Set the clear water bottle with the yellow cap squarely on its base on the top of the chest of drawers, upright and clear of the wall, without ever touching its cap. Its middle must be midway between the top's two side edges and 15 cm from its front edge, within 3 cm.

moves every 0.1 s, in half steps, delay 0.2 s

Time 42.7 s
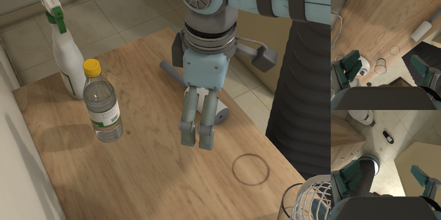C551 R508628563500600500526500597120e556589533 L505622349500600500526500597120e558551322

hold
L500502500
L495510498500502504500
L486526499501502511500
L476542502504504519500
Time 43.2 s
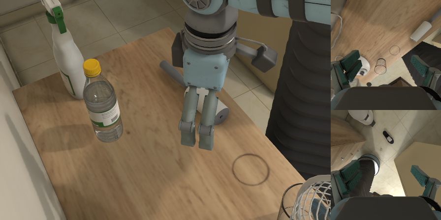C551 R508628563500600500526500597120e556589533 L505622349500600500526500597120e558551322

L464556509505506525500
L454564519506506531500e510596494
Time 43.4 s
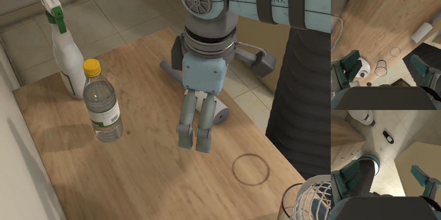C551 R508628563500600500526500597120e556589533 L504624349497600501527500596120e558555321

L446566535507504537500e515624498
L436558553510502545500
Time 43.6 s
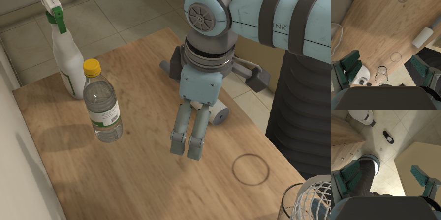C551 R508628563500600500526500597120e556589533 L500630349488599503529500596120e559564319

L429550566512498549500
L430534574513496550500
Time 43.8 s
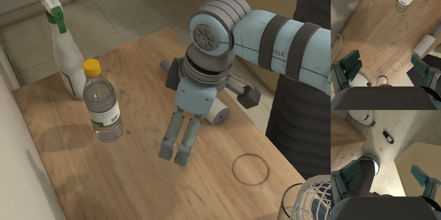C551 R508628563500600500526500597120e556589533 L495637352476597506530501595120e561577319

L436516578514492549500
L444502575513490548500
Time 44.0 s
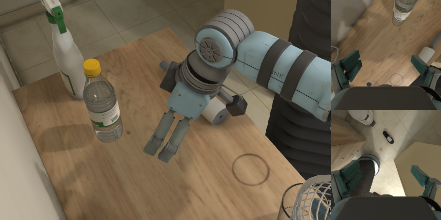C551 R508628563500600500526500597120e556589533 L486644361456589511530502595120e562601325

L453490568512490541500
L463482556511490535500
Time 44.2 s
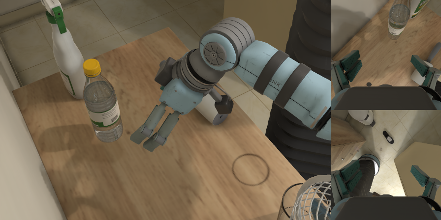C551 R508628563500600500526500597120e556589533 L481645367445582514527502596120e563607328

L475482542509490527500
L485486527506492519500
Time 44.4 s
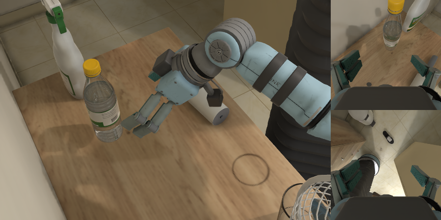C551 R508628563500600500526500597120e556589533 L475644376431570515523501597120e564621339

L494492513
hold
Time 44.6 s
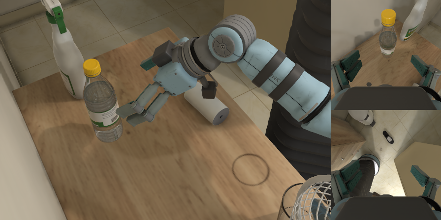C551 R508628563500600500526500597120e556589533 L473643379426565514520501598120e565623341

hold
hold
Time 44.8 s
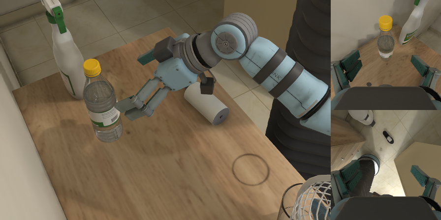C551 R508628563500600500526500597120e556589533 L472642381423562514518500598120e565626343

L488508502500500500480
L473518506
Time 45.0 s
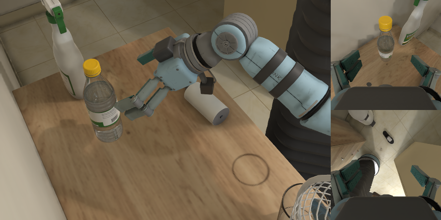C551 R508628563500600500526500597120e556589533 L472642381423562514518500598120e565626343

L461530508
L454536508
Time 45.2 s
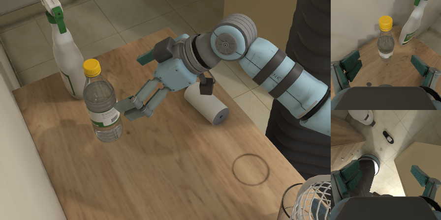C551 R508628563500600500526500597120e556589533 L471643381423562514518500598118e565626345

L449540508
L452538509
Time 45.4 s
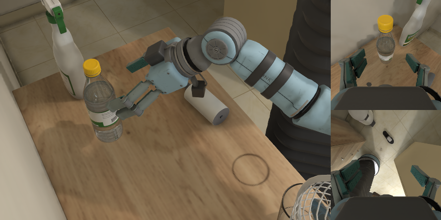C551 R508628563500600500526500597120e556589533 L467646382423562514518500598100e563629349

L457534509
L466526505501500502478
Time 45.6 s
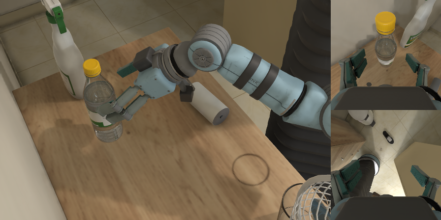C551 R508628563500600500526500597120e556589533 L461650383423562515519500598100e560631355

L475520505
L484514504
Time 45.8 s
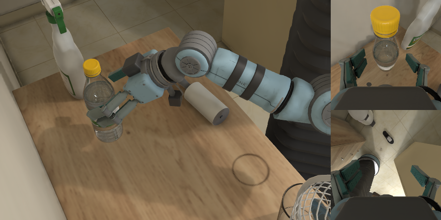C551 R508628563500600500526500597120e556589533 L456654384423562515519500598100e557632359

L492506502
hold
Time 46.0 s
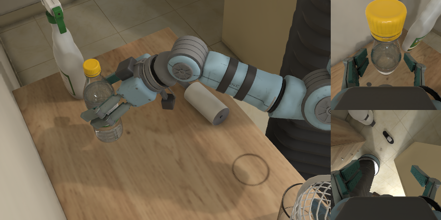C551 R508628563500600500526500597120e556589533 L453656384423561515519500598083e555632362

hold
L502500499500500500472
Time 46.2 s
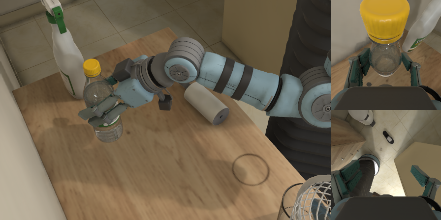C551 R508628563500600500526500597120e556589533 L452657385422561515519500598078e554632363

hold
hold
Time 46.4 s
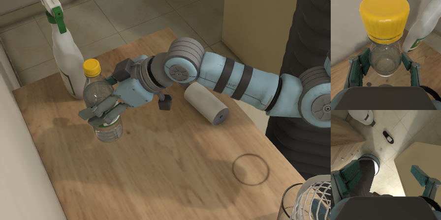C551 R508628563500600500526500597120e556589533 L452657385422561515519500598077e555632363

hold
hold
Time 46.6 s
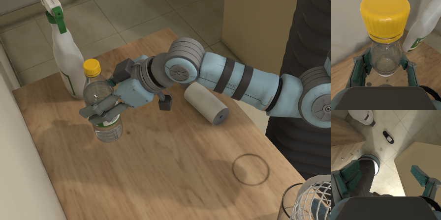C551 R508628563500600500526500597120e556589533 L452657385422561515519500598062e555632363

hold
hold
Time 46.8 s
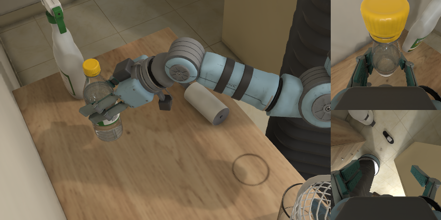C551 R508628563500600500526500597120e556589533 L452657385422561515519500598057e555632363

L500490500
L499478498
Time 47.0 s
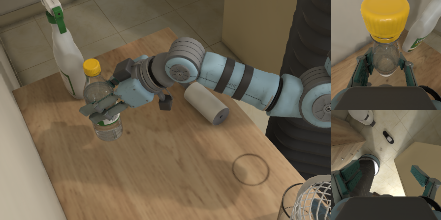C551 R508628563500600500526500597120e556589533 L452657385422561515519500598056e555632363

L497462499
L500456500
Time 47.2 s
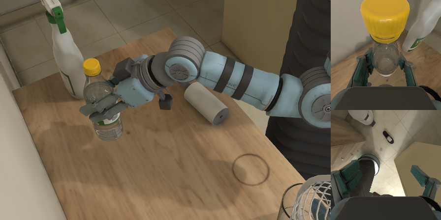C551 R508628563500600500526500597120e556589533 L452656385423562515519500598056e555632363

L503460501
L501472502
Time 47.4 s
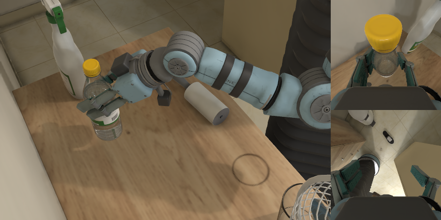C551 R508628563501600500526500597120e556589533 L452651384422561515519500598059e553631361

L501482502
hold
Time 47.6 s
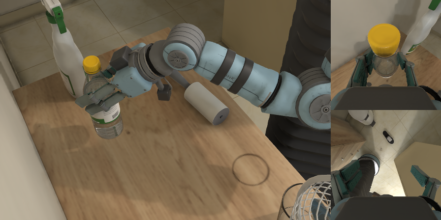C551 R508628563500600500526500597120e556589533 L452648384423561515519500598059e552630361

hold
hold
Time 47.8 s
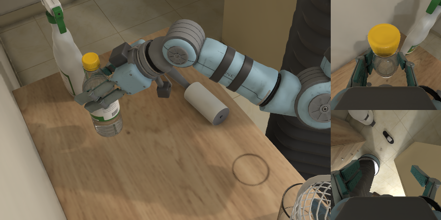C551 R508628563500600500526500597120e556589533 L452647385423561515519500598059e552630361

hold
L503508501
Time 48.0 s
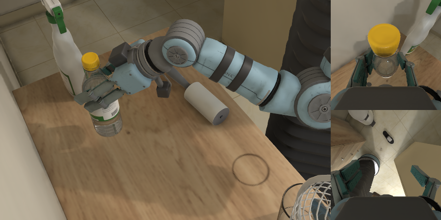C551 R508628563501600500526500597120e556589533 L452647385423561515519500598059e552630361

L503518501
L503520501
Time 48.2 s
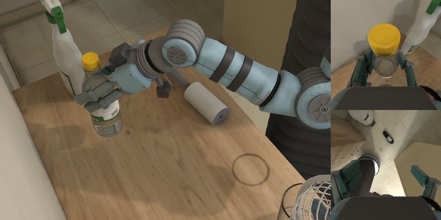C551 R508628563500600500526500597120e556589533 L452648384423561515519500598058e552630361

L503514501
L503506501
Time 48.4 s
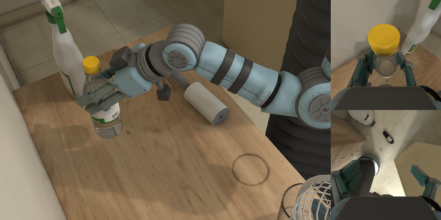C551 R508628563500600500526500597120e556589533 L452650384422561515519500598056e553631361

hold
hold
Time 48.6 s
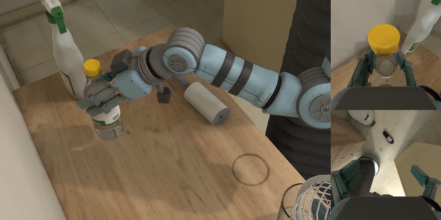C551 R508628563500600500526500597120e556589533 L452652385422561515519500598055e553631362

hold
L502502499499500498524
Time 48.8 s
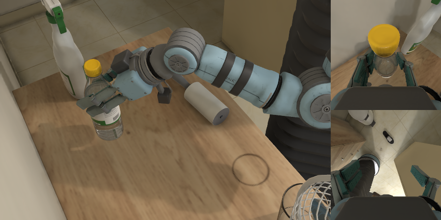C551 R508628563500600500526500597120e556589533 L452652385422561515519500598055e553631362

hold
hold
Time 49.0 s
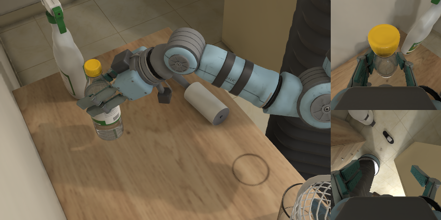C551 R508628563500600500526500597120e556589533 L452652385422561515519500598055e553631362

hold
hold
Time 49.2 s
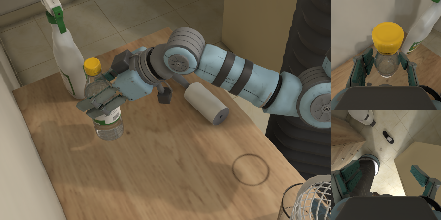C551 R508628563500600500526500597120e556589533 L452652385423562515519500598074e553631362

L499510498
L501522497500498500496
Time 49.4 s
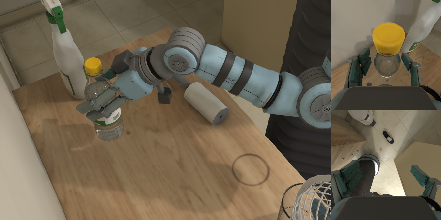C551 R508628563500600500526500597120e556589533 L452652385423562515519500598079e553631362

L503526498
L503520498500500500500
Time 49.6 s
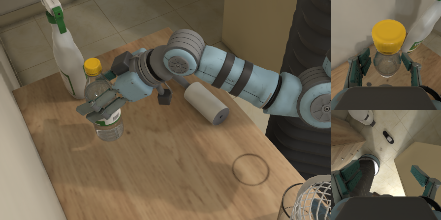C551 R508628563500600500526500597120e556589533 L452654384423562514519500598079e553631362

L503512498
L502504499
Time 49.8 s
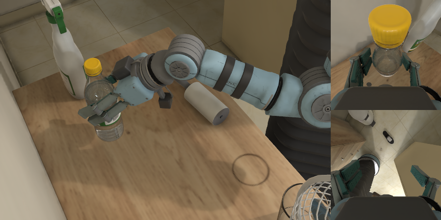C551 R508628563500600500526500597120e556589533 L452656384423562514518500598075e554632362

hold
L500498500500500500474
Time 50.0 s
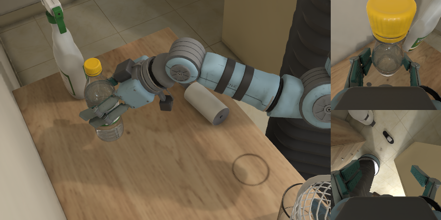C551 R508628563500600500526500597120e556589533 L453657384423562514518500598075e555632362

hold
hold
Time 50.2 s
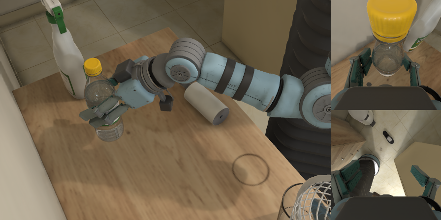C551 R508628563500600500526500597120e556589533 L453657384423562514518500598075e555632362

hold
hold
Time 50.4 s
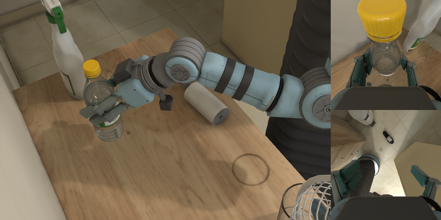C551 R508628563500600500526500597120e556589533 L453657384423562515518500598062e555632362

hold
hold
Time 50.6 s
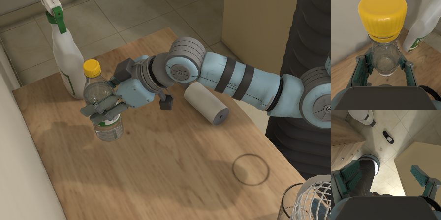C551 R508628563500600500526500597120e556589533 L453657384423562514518500598056e555632362

L499490498
L499478498
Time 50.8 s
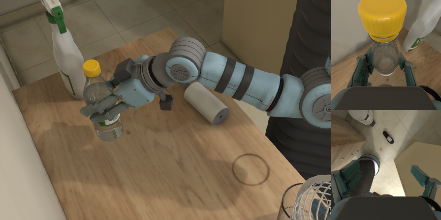C551 R508628563500600500526500597120e556589533 L453657384423562515518500598055e555632362

L500462500
L503454501
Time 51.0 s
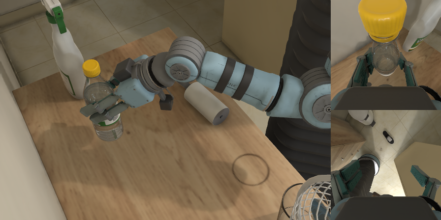C551 R508628563500600500526500597120e556589533 L453656384423562514518500598055e555632362

L503458501
L501470502
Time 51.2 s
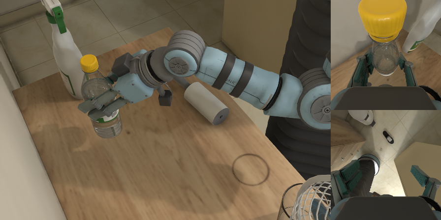C551 R508628563501600500526500597120e556589533 L453652384423562514518500598055e554631361

L499484503
hold
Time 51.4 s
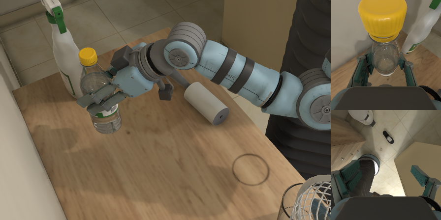C551 R508628563500600500526500597120e556589533 L453648384423562514518500598055e553630360

hold
hold
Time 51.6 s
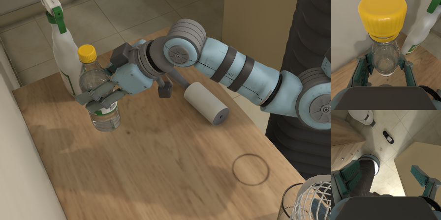C551 R508628563500600500526500597120e556589533 L453647384423562514518500598055e552630360

L513496495500494500500
L525492488500488500500
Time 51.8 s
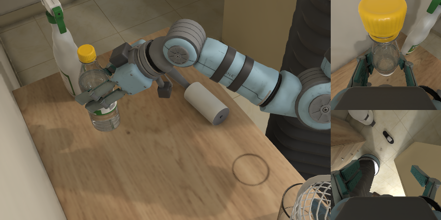C551 R508628563501600500526500597120e556589533 L452647384423562514518500598055e552630360

L538492481501482502500
L546494476500478500500
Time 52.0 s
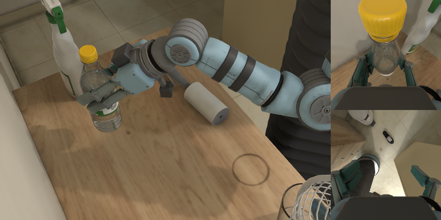C551 R508628563501600500526500597120e556589533 L454647383422562512515500599055e553630360

L555494471500472500500
L560496468500468500500
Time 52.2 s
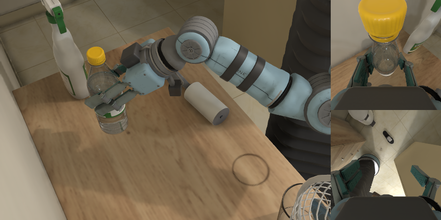C551 R508628563501600500526500597120e556589533 L458647381421562507508500600055e556631358

L564498466500466500500
L565498465500464500500
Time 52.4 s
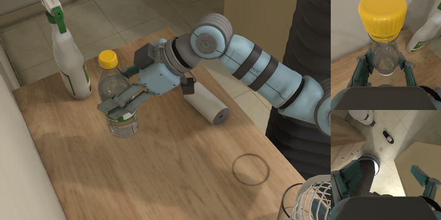C551 R508628563501600500526500597120e556589533 L464646378421562498498500600055e560632357

L564498466498464501500
L566500467500464500500
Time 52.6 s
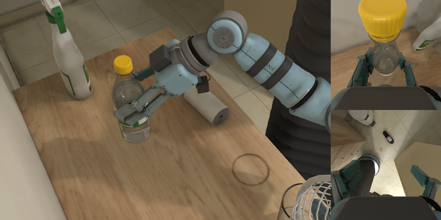C551 R508628563501600500526500597120e556589533 L471646374422562488485500599055e565633356

L566500467500464500500
L567498464500464500500
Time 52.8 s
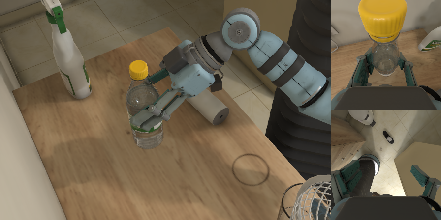C551 R508628563501600500526500597120e556589533 L478646370424561478473500596055e569635356

L567498464500464500500
L567500464500464500500
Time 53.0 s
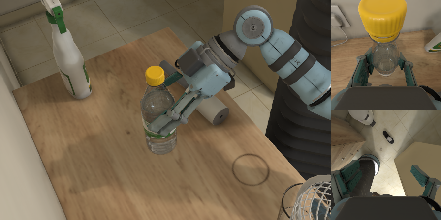C551 R508628563501600500526500597120e556589533 L485646367428562469461500592055e573636357

L565500465499464498500
L566500467497464499500
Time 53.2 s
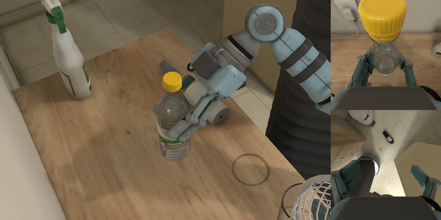C551 R508628563501600500526500597120e556589533 L494646362433562458447499585055e579637358

L566504467498464501500
L565510468500466500500
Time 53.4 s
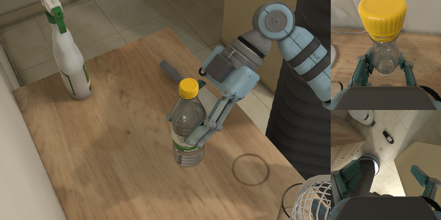C551 R508628563500600500526500597120e556589533 L499646359438562452439500579055e580638359

L556522473500474500500
L543532478499484498500
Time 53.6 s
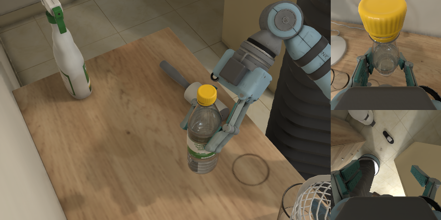C551 R508628563500600500526500597120e556589533 L506647355444561445429500571055e584639360

L525536488499492498500
L510534497
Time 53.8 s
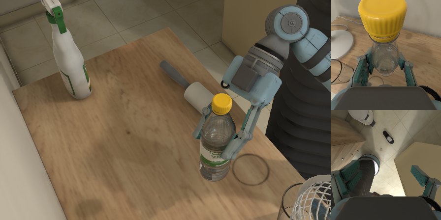C551 R508628563500600500526500597120e556589533 L512651352449561440423500564055e590638360

L503526501
L501514502
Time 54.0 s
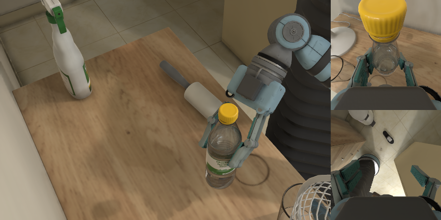C551 R508628563500600500526500597120e556589533 L513654351450561439422500563055e592638360

L502506503
hold
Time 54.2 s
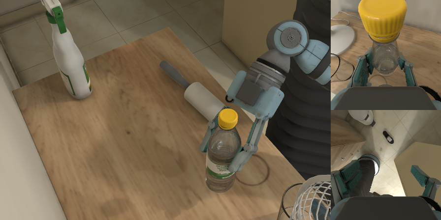C551 R508628563500600500526500597120e556589533 L513657351450561439422500563055e593638361

L503500501
hold
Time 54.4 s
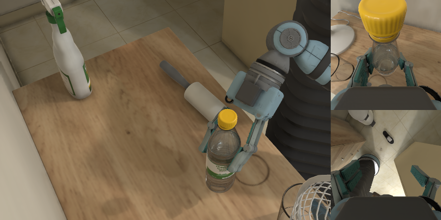C551 R508628563500600500526500597120e556589533 L513657352450561438423500563055e594639362

L500498500500500500500
hold
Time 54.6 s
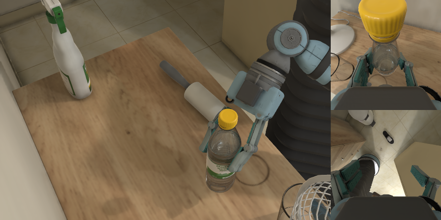C551 R508628563500600500526500597120e556589533 L513657352450561439423500563055e594639362

hold
hold
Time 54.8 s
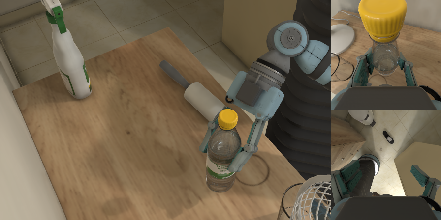C551 R508628563500600500526500597120e556589533 L513657352450562439423500563055e593639362

L500500500500500500520
hold
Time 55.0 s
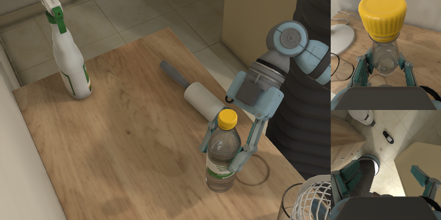C551 R508628563500600500526500597120e556589533 L513657352450561439423500563055e593639362

hold
hold
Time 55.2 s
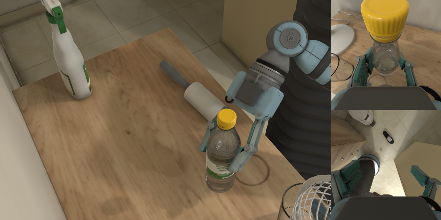C551 R508628563500600500526500597120e556589533 L513657352450562439422500563063e593639362

L503500501500500500524
L509504508503498498500
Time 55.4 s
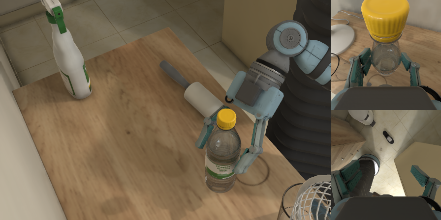C551 R508628563500600500526500597120e556589533 L513657352450561439423500563076e593639362

L516508521509496495500
L525510532513494490500
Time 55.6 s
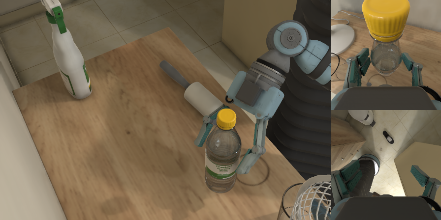C551 R508628563500600500526500597120e556589533 L513657352451562439422500563091e593639362

L534512543516492488500
L539512552518490487500
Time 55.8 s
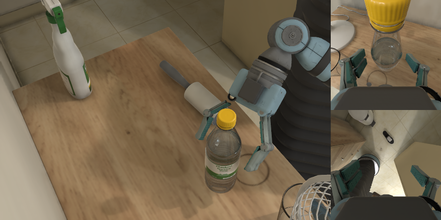C551 R508628563500600500526500597120e556589533 L515658354453565440421500562100e594639364

L538514554520490486520
L533512550518490487500
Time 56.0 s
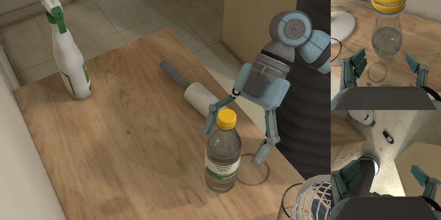C551 R508628563500600500526500597120e556589533 L519659359458571443419500559100e595641369

L527510540515492489500
L521508529511494491500
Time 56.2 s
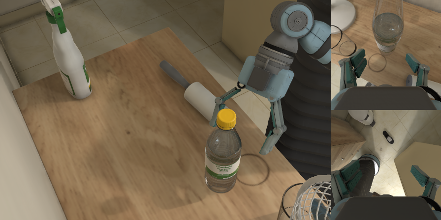C551 R508628563500600500526500597120e556589533 L523661365464576447417500556103e596642377

L514506520509496492500
L509504511
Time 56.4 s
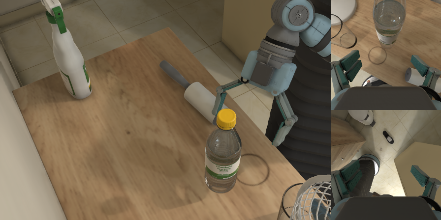C551 R508628563500600500526500597120e556589533 L526662369468580450416500554120e596643383

hold
L500500500
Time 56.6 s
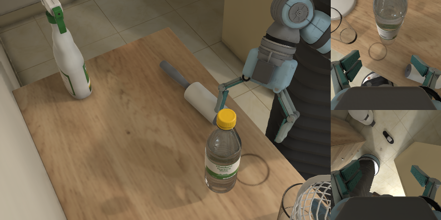C551 R508628563500600500526500597120e556589533 L527662371470582451415500553120e596643385

hold
hold
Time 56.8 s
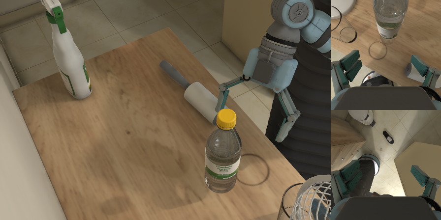C551 R508628563500600500526500597120e556589533 L528662371470582452415501553120e596643386

hold
hold
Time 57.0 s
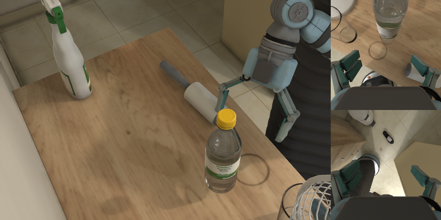C551 R508628563500600500526500597120e556589533 L528662371470582452415501553120e596643386

hold
hold
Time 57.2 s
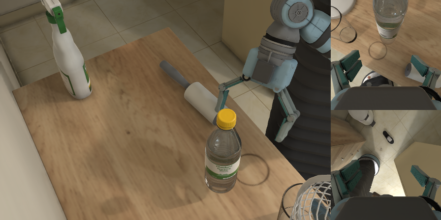C551 R508628563500600500526500597120e556589533 L528662371470582452415501553120e596643386

hold
hold
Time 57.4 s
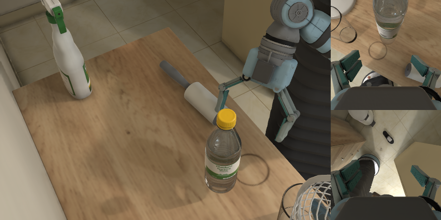C551 R508628563500600500526500597120e556589533 L528662371470582452415501553120e596643386

hold
hold
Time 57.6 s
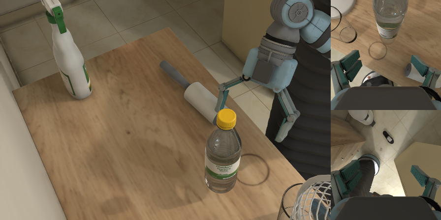C551 R508628563500600500526500597120e556589533 L528662371470582452415501553120e596643386

done
